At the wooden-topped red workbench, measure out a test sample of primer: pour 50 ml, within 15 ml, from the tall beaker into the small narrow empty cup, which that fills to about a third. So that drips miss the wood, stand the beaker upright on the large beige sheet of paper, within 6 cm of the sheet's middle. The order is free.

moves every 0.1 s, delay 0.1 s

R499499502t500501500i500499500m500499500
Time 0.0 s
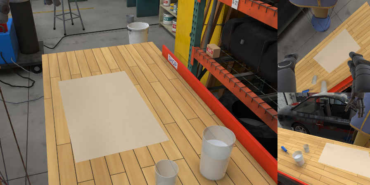C533 R425556450499600500546500589152t500408677i515590678m485590678e366455356

R503502501499500499500t500509500i500491500m500491500e497497502
R510506498498501498500t500512500i500488500m500488500e493490510
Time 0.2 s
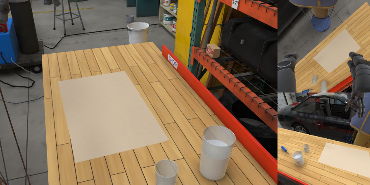C533 R426557449500600500546500589152t500411677i515587679m485587679e366455357

R519512495497502496500t500511499i500489499m500489499e497490513
R527517493495502494500t500508499i500490499m500490499e506496512
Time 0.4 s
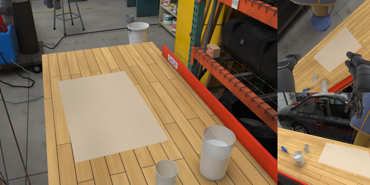C533 R430559448502600498548501588135t500420677i515578678m485578678e365452360

R534522491494502492500t500507500i500490500m500490500e515503512
R539526489493503491500t500506500i500495500m500495500e519506513
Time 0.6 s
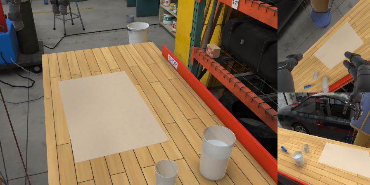C533 R437564446507600494549502587125t500424677i515572678m485572678e368452363

R541527488493503490500t500506500i500496500m500496500e522507514
R542527488493503490500t500498500i500497500m500497500e523508515
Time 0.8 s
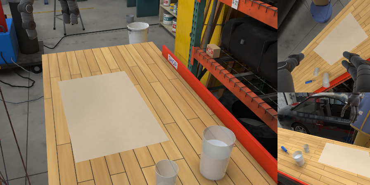C533 R445570443512599489551503586119t500428677i515570678m485570678e373454366

R541526489493503490500t500505502i500490501m500490501e524509517
R541527489493503490500t500501500i500499500m500499500e525511518
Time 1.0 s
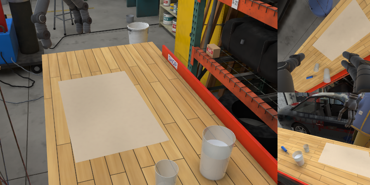C533 R454575440518597484553504585116t500428677i515566678m485566678e377455370

R542527489492503490500t500509500i500495500m500495500e526512518
R542527489492503489500t500501499i500504500m500504500e527514520
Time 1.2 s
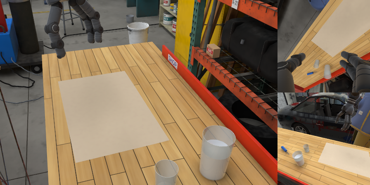C533 R463581437524595479555505583110t500432677i515564678m485564678e383457374

R542527489492503489500i500503500m500503500e527515520
R541527489493503490500e528517521
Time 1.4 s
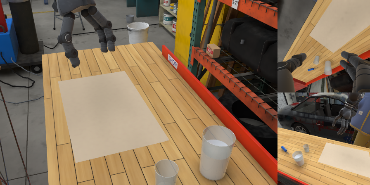C533 R470585435528592474557505582110t500433677i515565678m485565678e386459376

R542527489493503490500e528518522
R542527489492503489500
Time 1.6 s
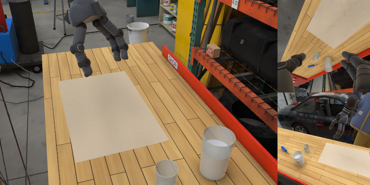C533 R481593431534588468560506580113t500431677i515567678m485567678e394464383

R541527489492503489500
R542527489492503489500
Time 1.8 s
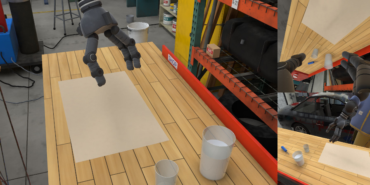C533 R490598428539584462562506578113t500431677i515567678m485567678e400468388

R542527489492503488500
R542528489491503488500e533535523
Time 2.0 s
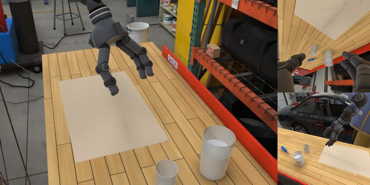C533 R499604426544579457565505576113t500431677i515567678m485567678e406474393

R541528488491503488500e533537526
R541529488491503488500e531538530
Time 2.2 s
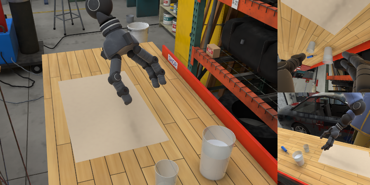C533 R508610423549572451567505574113t500431677i515567678m485567678e413481398

R540529488490504487500e530539534
R539529487490504486500e530544536
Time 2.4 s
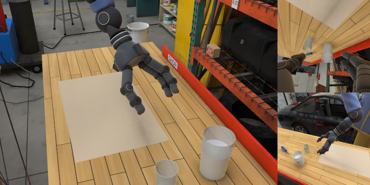C533 R515615420552567447569504573113t500431677i515567678m485567678e415484401

R537528486489504486500e530552527
R534527486489504486500e530563513
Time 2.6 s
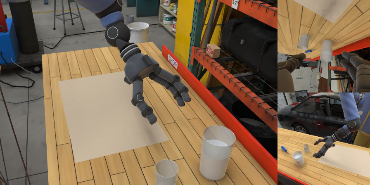C533 R525622416557556439572503569113t500431677i515567678m485567678e424498411

R528525487491503488500e525560506
R522521487494502492500
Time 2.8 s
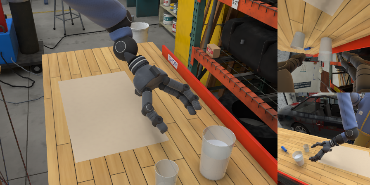C533 R530626414559549435574501568113t500431677i515567678m485567678e427504412

R516515489496501495500e511533499
R510510492e508529486
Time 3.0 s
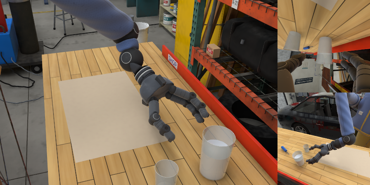C533 R536631411560543433575500566113t500431677i515567678m485567678e432516413

R505507493e506524483
hold
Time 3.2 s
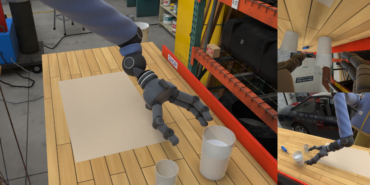C533 R537633409560542432575500566113t500431677i515567678m485567678e433521409

hold
hold
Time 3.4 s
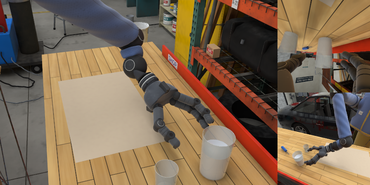C533 R537633409560542432575500567113t500431677i515567678m485567678e433521409

R499498501
hold
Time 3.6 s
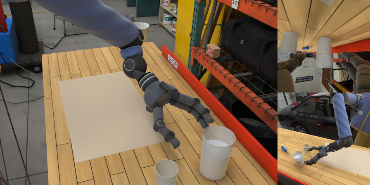C533 R537633409560542432575500567113t500431677i515567678m485567678e433521409

hold
R498498501
hold
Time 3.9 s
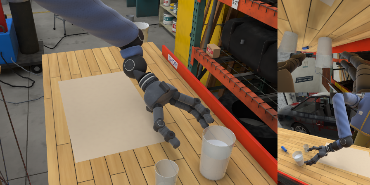C533 R537633409560542432575500567113t500431677i515567678m485567678e433521409

hold
hold
R505502495t500506500i500496500m500496500
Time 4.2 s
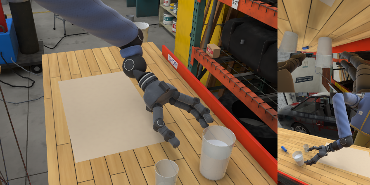C533 R537632409560542432575500567113t500431677i515567678m485567678e433521409

R511505488
R519508480i500496500m500496500e503522479
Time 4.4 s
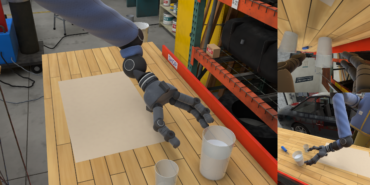C533 R539633408560542432575500567108t500434677i515565678m485565678e433523408

R523508476i500496500m500496500e503527473
R522508475i500496500m500496500e502528472
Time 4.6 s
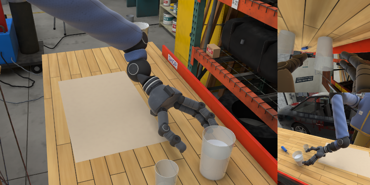C533 R543635403560542432575500566104t500437677i515563678m485563678e434528402

R518505479t500501500i500496500m500496500e501526475
R513502484t500503500i500496500m500496500e500522478
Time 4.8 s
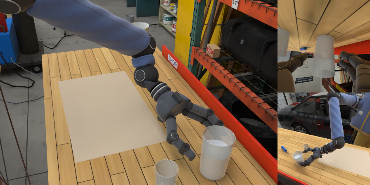C533 R548637398560543432575500566101t500437677i515561678m485561678e434533397

R509501489t500503500i500496500m500496500e500516485
R506499493t500503500i500495500m500495500e500514488
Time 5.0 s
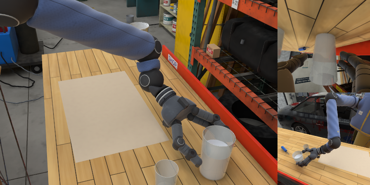C533 R551638395560542432575500566097t500439677i515559678m485559678e434535394

R502500497t500503500i500495500m500495500e499512489
R501499499t500503500i500495500m500495500
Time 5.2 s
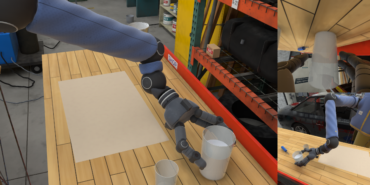C533 R552638393560542432575500566093t500440677i515556678m485556678e434537392

Rt500503500i500495500m500495500
R500499500t500503500i500495500m500495500
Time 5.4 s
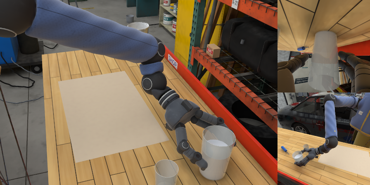C533 R552638393560542432575500567088t500442677i515553678m485553678e434538391

Rt500503500i500495500m500495500
Rt500504500i500495500m500495500
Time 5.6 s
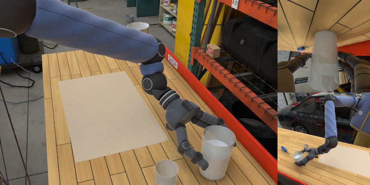C533 R552638393560542432575500567084t500444677i515550678m485550678e434538391

R499498501t500505500i500501500m500495500
Rt500505500i500501500m500495500
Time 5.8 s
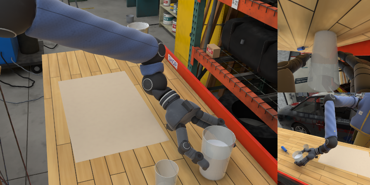C533 R552638393560542432575500567079t500446677i515549678m485548678e434538391

Rt500505500m500500499
Rt500505500m500501500
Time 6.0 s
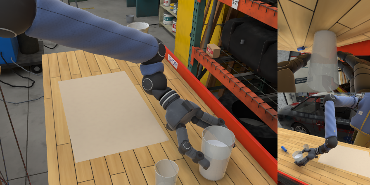C533 R552638393560542432574500567076t500449677i515550678m485546678e434538391

Rt500505500m500501500
Rt500501500m500499500
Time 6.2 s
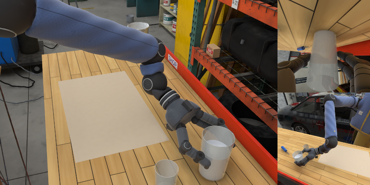C533 R552638393560542432575500567073t500452677i515550678m485547678e434538391

Rt500507499i500494499m500493499
Rt500515497i500487498m500487498
Rt500521496i500483498m500483498
Ri500485498
Rt500522496i500483498m500482498
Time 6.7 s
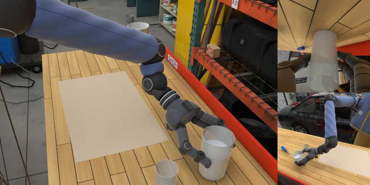C533 R552638393561542432574500567069t500454676i515546678m485545678e434538391

Rm500482497
hold
hold
R499498502
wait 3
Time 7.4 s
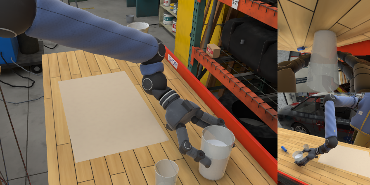C533 R552638393560542432575500567069t500454676i515546678m485545678e434538391

R499492501
R498486501
R495478501
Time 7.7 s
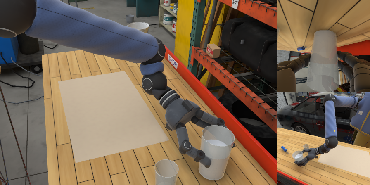C533 R552637393561542432574500567069t500454676i515546678m485545678e433536391

R491471502500498500500
R484466503500495500500
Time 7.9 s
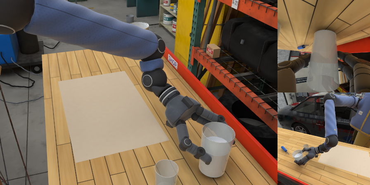C533 R552634393561542433574500567069t500454676i515546678m485545678e433535390

R476465503500491500500e483463470
R469470503501487500500e476459459
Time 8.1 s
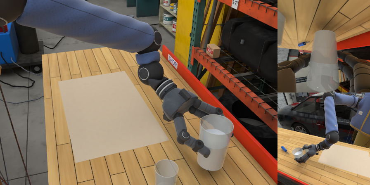C533 R548626394564542436571500570069t500455676i515547678m485545678e429524383

R465475503502483500500e469460448
R463483503504482500500e465467442
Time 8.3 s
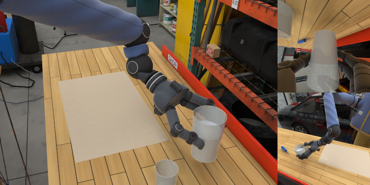C533 R542620395570542443563499577069t500454676i515546678m485545678e422515373

R465488503507482501500e461473439
R467492504508483502500e458479438
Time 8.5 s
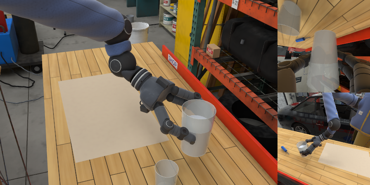C533 R536618395576543451556498583069t500455676i515546678m485545678e419512368

R468495505509483502500e456485439
R468498505510483502500e454491440
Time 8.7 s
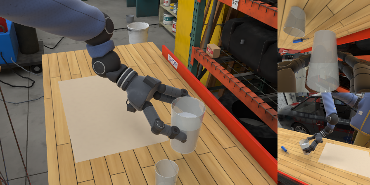C533 R528616396581547465543492590069t500455676i515546678m485545678e406505350

R469499505510483503500e452496441
R469501505511483504500
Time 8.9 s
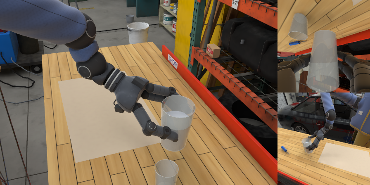C533 R522616397584550478533486593069t500455676i515546678m485545678e397503339

R471503504511484505500e452520439
R472505504511484505500e453533439
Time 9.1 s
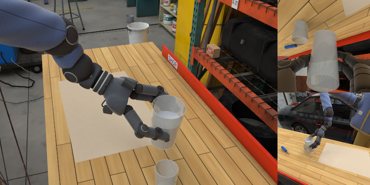C533 R515617398584554491523480595069t500454676i515546678m485545678e387506327

R473508503511484505500
R475509502511485506500
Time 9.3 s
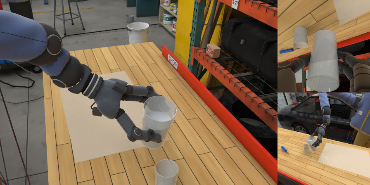C533 R509618399582557504514474596068t500454676i515546678m485545678e378512317

R477512501510486506500
R482515499509489506500
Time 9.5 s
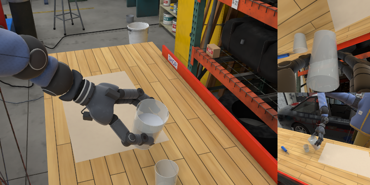C533 R504621399579560516506467594068t500454676i515546678m485545678e372516310

R487517496507492505500
R495516495505495504500e491517489
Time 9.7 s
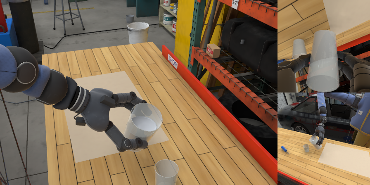C533 R501623399576561523501463593068t500454676i515546678m485545678e369518308

R500512495e497511495
R502506497
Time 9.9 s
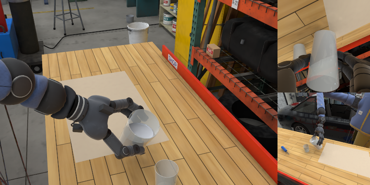C533 R500628398573562529499460591068t500454676i515546678m485545678e367522306

hold
hold
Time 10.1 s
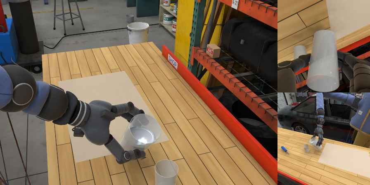C533 R501629397572563529499459591068t500454676i515546678m485545678e367522305

hold
hold
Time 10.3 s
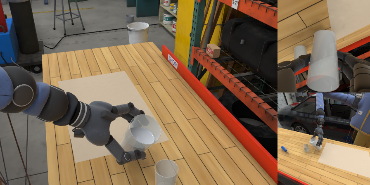C533 R501629397572563529499459591068t500454676i515546678m485545678e367522305

hold
R500498502
R500498503
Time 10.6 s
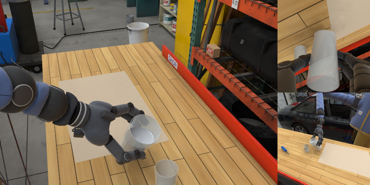C533 R501629397572563529499459591068t500454676i515546678m485545678e367522305

hold
hold
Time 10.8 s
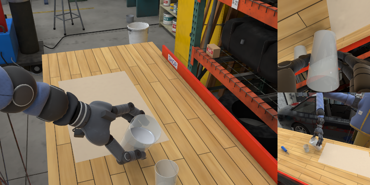C533 R501629397572563529499459591068t500454676i515546678m485545678e367522305

hold
R502499498503500503500
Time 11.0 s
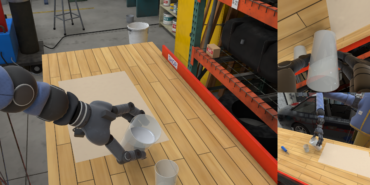C533 R501629397572563529499459591068t500454676i515546678m485545678e368522305

R505500495506499506500
R507500492508499508500
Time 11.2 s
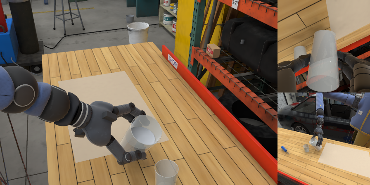C533 R502629397571564531500457590068t500454676i515546678m485545678e367523305

R508500490510500509500
R507498491511500509500e498506497
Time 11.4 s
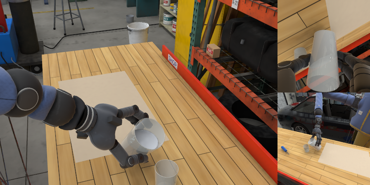C533 R504630394566566536503450586068t500454676i515546678m485545678e367525304

R505497494511500509500
R503495497510500508500
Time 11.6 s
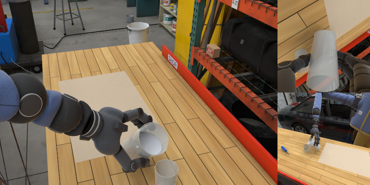C533 R505630392561567542506443582068t500454676i515546678m485545678e367525304

R501495499509500508500
R501494501509500507500
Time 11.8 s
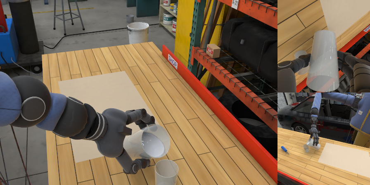C533 R505629392558567546510438578068t500454676i515546678m485545678e366527304

R500494502508500507500
R499495501506500505500
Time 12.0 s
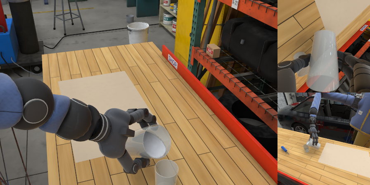C533 R505629392554567550513434574068t500454676i515546678m485545678e366528303

R499495501504500504500
R499496501503500503500
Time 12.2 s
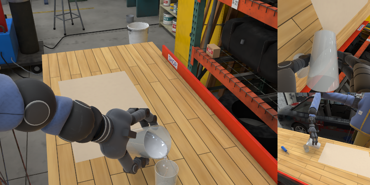C533 R505628392553567552514432572068t500454676i515546678m485545678e366528303

hold
R500497502501500501500
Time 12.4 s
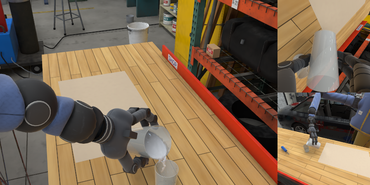C533 R505628392551567554516431571068t500454676i515546678m485545678e366529303

R500497502501500501500
R499497501501500501500
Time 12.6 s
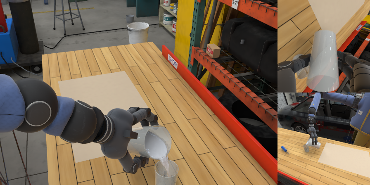C533 R505628392551567554516431570068t500454676i515546678m485545678e367529303

R499498501501500501500
hold
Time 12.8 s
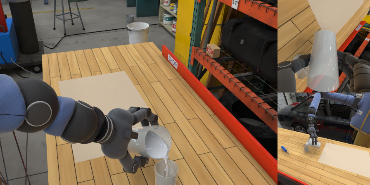C533 R505628392551567554517431570068t500454676i515546678m485545678e366529303

R499498502501500501500
R499497502
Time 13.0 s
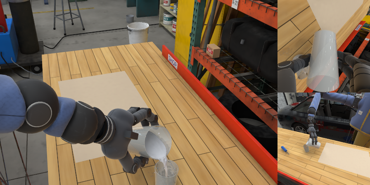C533 R505628392550567555517430570068t500454676i515546678m485545678e367529303

R499497501501500501500
R500497501501500501500
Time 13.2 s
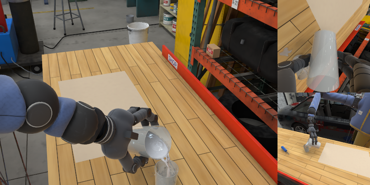C533 R505627392550567555517430569068t500454676i515546678m485545678e366529303

R500497501501500501500
Re502501501
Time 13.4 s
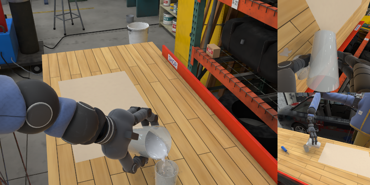C533 R505627392549567556518429569068t500454676i515546678m485545678e367530303

R499498501
R499500502496500496500
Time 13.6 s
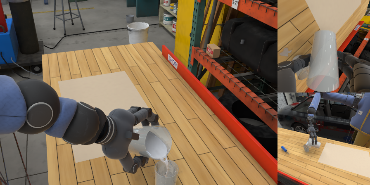C533 R505627392549567556518429569068t500454676i515546678m485545678e367529303

R499504502490500492500
R499505502487500489500e502493503
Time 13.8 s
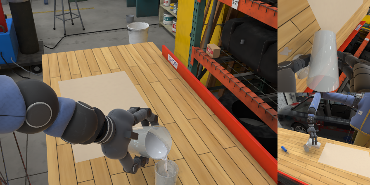C533 R505628392552567553515431571068t500454676i515546678m485545678e366529303

R499504501486500488500e501491503
R500503501486500488500
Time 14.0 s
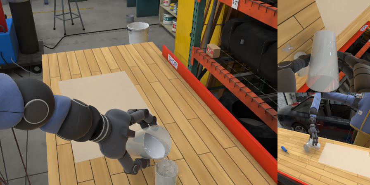C533 R505630392559567545508440579068t500454676i515546678m485545678e367526304

R500502500487500490500
R500501500490500493500
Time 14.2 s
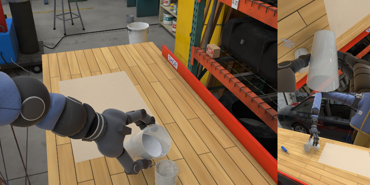C533 R506631391564566539504447585068t500454676i515546678m485545678e367525305

R500499500494500495500
R500498501497500497500
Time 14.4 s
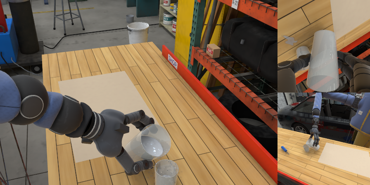C533 R506631391566566536502451587068t500454676i515546678m485545678e367525305

hold
hold
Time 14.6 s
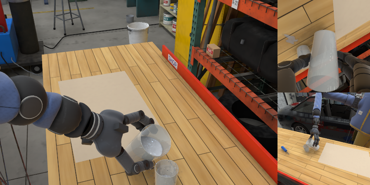C533 R506631391567565535501452588068t500454676i515546678m485545678e367525305

hold
hold
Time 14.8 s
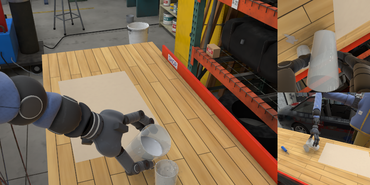C533 R506631391567565535501452588068t500454676i515546678m485545678e367525305

R499498501
hold
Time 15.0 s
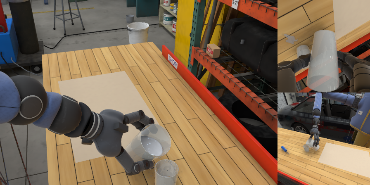C533 R506631391567565535501452588068t500454676i515546678m485545678e367525305

hold
hold
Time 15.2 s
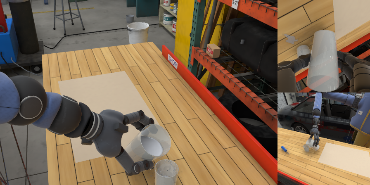C533 R506631391567565535501452588068t500454676i515546678m485545678e367525305

hold
hold
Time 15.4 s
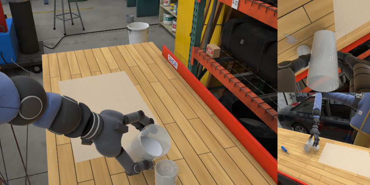C533 R506631391567565535501452588068t500454676i515546678m485545678e367525305

R498497504498501498500
R496495507496501496500
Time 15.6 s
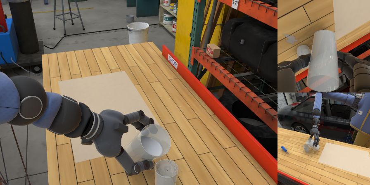C533 R506631391568565534501453588068t500454676i515546678m485545678e367525305

R492493512493500494500
R490492515491499492500e502494503
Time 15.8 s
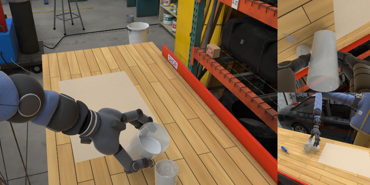C533 R505630393571564531499457590068t500454676i515546678m485545678e367524305

R487492522489497491500
R486492527488494490500
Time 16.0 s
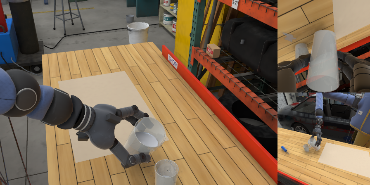C533 R503628397574561528495464593068t500454676i515546678m485545678e368522306

R484494532489491490500
R484494533490489490500e499522493
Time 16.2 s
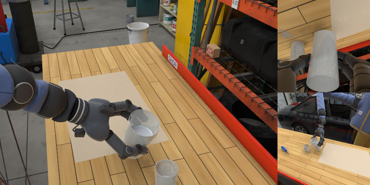C533 R499627403577558527487473595068t500454676i515546678m485545678e369522307

R483495534491488490500
R483495534493486491500
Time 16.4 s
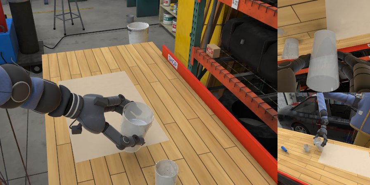C533 R496626409579554530477481595068t500454676i515546678m485545678e369527305

R484495537494485492500
R484496537495484492500e502512499
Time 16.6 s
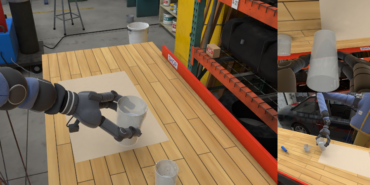C533 R493625417578551536466487593068t500454676i515546678m485545678e370529305

R484497539496483493500e502512498
R484498538497483493500e503512499
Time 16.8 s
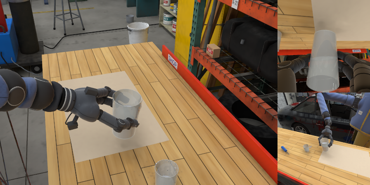C533 R490625425576548543455492589068t500454676i515546678m485545678e371531305

R483498538498483494500e505511501
R482500539499482495500e507511503
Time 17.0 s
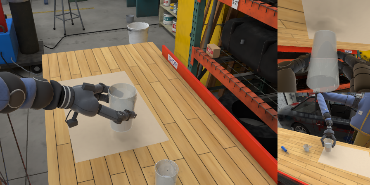C533 R486625433573546551444496583068t500454676i515546678m485545678e372533306

R483500541499482496500e510510505
R483501542499482496500e513509507
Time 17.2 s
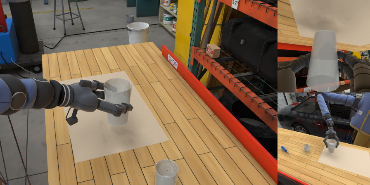C533 R483625441567544560434498575068t500454676i515546678m485545678e375534307

R482502544500482498500e516507510
R482504544500482499500e519506513
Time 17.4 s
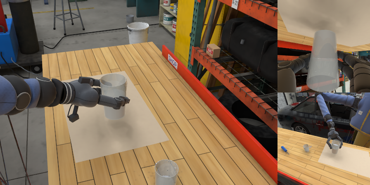C533 R479626450560543568425500566068t500454676i515546678m485545678e378535309

R482508543500484500500e521508515
R483510540500486500500e520509513
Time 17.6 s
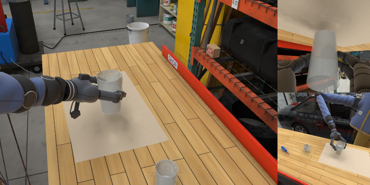C533 R475627459552543574418500557068t500454676i515546678m485545678e383536312

R486514533500490501500e519512513
R490515524500495500500e515513510
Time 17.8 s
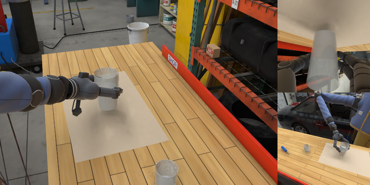C533 R472630466546543578414500550068t500454676i515546678m485545678e387538315

R493515515500498500500
R495513508
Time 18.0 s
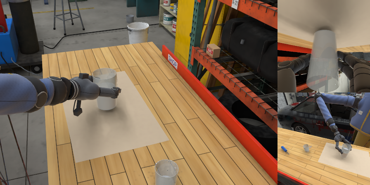C533 R470634470544543579413500549068t500454676i515546678m485545678e390541317

R498508504
R499506502
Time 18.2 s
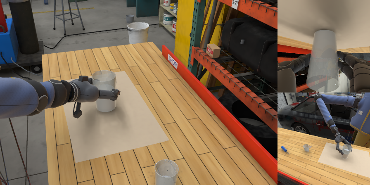C533 R470636470544543579413500549068t500454676i515546678m485545678e390542317

R500503501
R499503501
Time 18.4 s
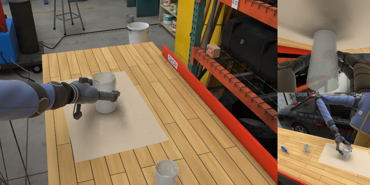C533 R470637470544542579413500549068t500454676i515546678m485545678e391544317

hold
R499504502
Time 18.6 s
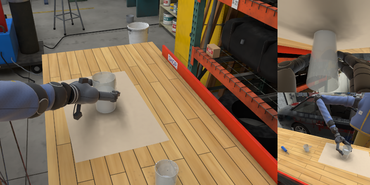C533 R470637470544542579413500549068t500454676i515546678m485544678e391544317

hold
hold
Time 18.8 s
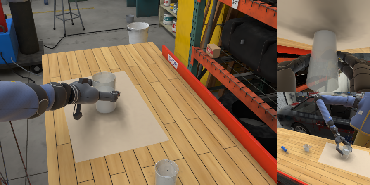C533 R470637470544542579413500549068t500454676i515546678m485544678e391545317

R500499501500500500500
hold
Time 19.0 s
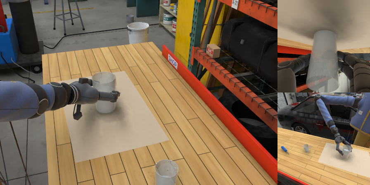C533 R470637470544542579413499549068t500454676i515546678m485544678e390545317

hold
hold
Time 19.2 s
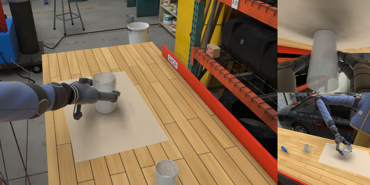C533 R470637470544542579413499549068t500454676i515546678m485545678e390545317

hold
R499498501
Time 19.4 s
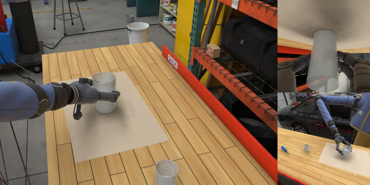C533 R470637470544542579413500549068t500454676i515546678m485545678e390545317

hold
hold
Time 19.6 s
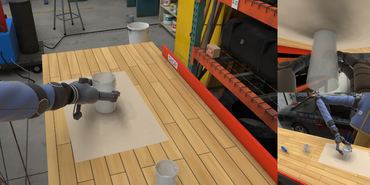C533 R470637470544542579413500549068t500454676i515546678m485545678e390545317

hold
R499502502500501500500t500517497i500487498m500486498
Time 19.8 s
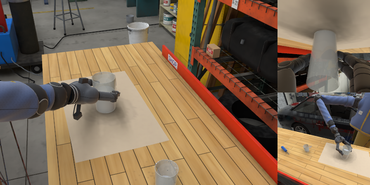C533 R470637470544542579413500549068t500454676i515546678m485545678e390545317

R499504502499502500500t500506500i500496500m500495500
Rt500499500i500501500m500501500
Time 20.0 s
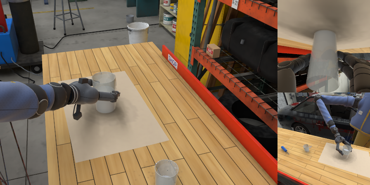C533 R470637470545542579413500550069t500454676i515547678m485545678e390545317

Rt500498500i500502500m500502500
Rt500497500i500503500m500503500
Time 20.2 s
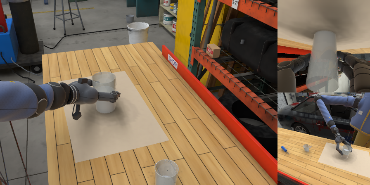C533 R470638470546543578414500550072t500452677i515547678m485546678e390545317

R499500500t500497500i500504500m500504500
R496497496t500488500i500511500m500512500
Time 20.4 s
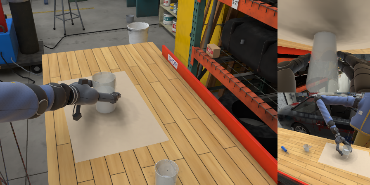C533 R470638470546543578414500550076t500450677i515550678m485548678e390545317

R493495491t500481500i500519500m500519500
R490492486t500478500i500524500m500523500
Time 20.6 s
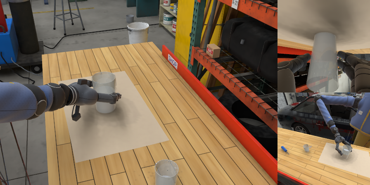C533 R469637468546543578414500550095t500441677i515559678m485558678e388545315

R488488481t500475500i500524500m500524500e479490485
R486482476t500484500i500515500m500518500e473483482
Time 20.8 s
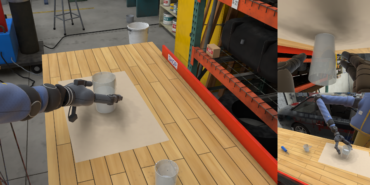C533 R467636465546543578414500551118t500430677i515571679m485569678e386544314

R484477474t500491500i500508500e467481479
R484470472t500495500e462478478
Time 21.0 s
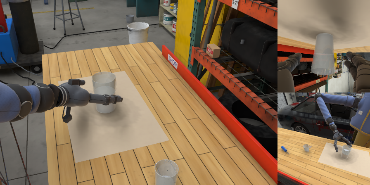C533 R463631458546543578414500551143t500417677i515582678m485582678e378538308

R483464473i500501500e460474480
R486461477t500499500e461473482
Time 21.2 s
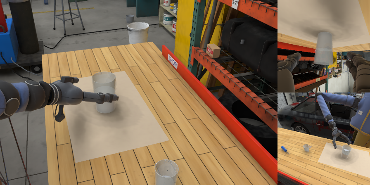C533 R460624452546543578414500551146t500414677i515583678m485583678e369533304

R488464482e465477485
R492471487e473482490
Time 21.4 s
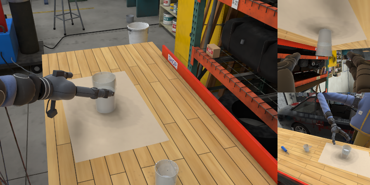C533 R457616447546543578414500551146t500415677i515583678m485583678e362528301

R495478492e481487494
R498488497
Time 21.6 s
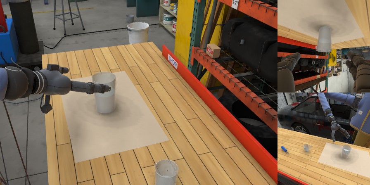C533 R456611445546543578414500551146t500415677i515583678m485583678e358524300

hold
R499499502
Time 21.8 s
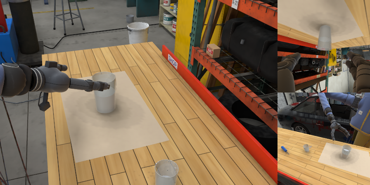C533 R456610445546543578414500551146t500415677i515583678m485583678e358524300

hold
hold
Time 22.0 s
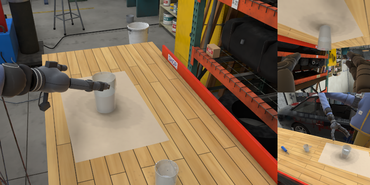C533 R456610445546543578414500550146t500415677i515583678m485583678e357524300

hold
hold
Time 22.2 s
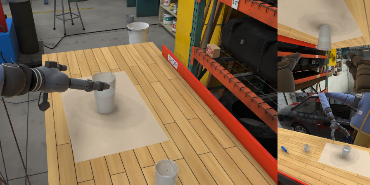C533 R456610445546543578414500550146t500415677i515583678m485583678e357524300

hold
hold
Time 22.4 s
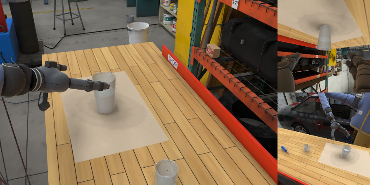C533 R456610445546543578414500550146t500415677i515583678m485583678e357524300

hold
hold
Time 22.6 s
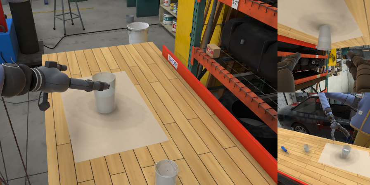C533 R456610445546543578414500550146t500415677i515583678m485583678e357524300

hold
hold
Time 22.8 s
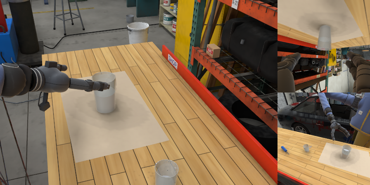C533 R456610445546543578414500550146t500415677i515583678m485583678e358524300

hold
hold
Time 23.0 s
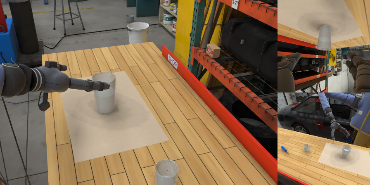C533 R456610445546543578414500550146t500415677i515583678m485583678e358524300

hold
hold
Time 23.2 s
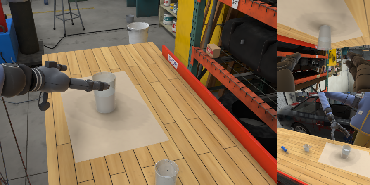C533 R456610445546543578414500550146t500415677i515583678m485583678e358524300

hold
hold
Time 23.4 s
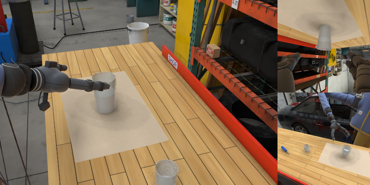C533 R456610445546543578414500550146t500415677i515583678m485583678e358524300

done
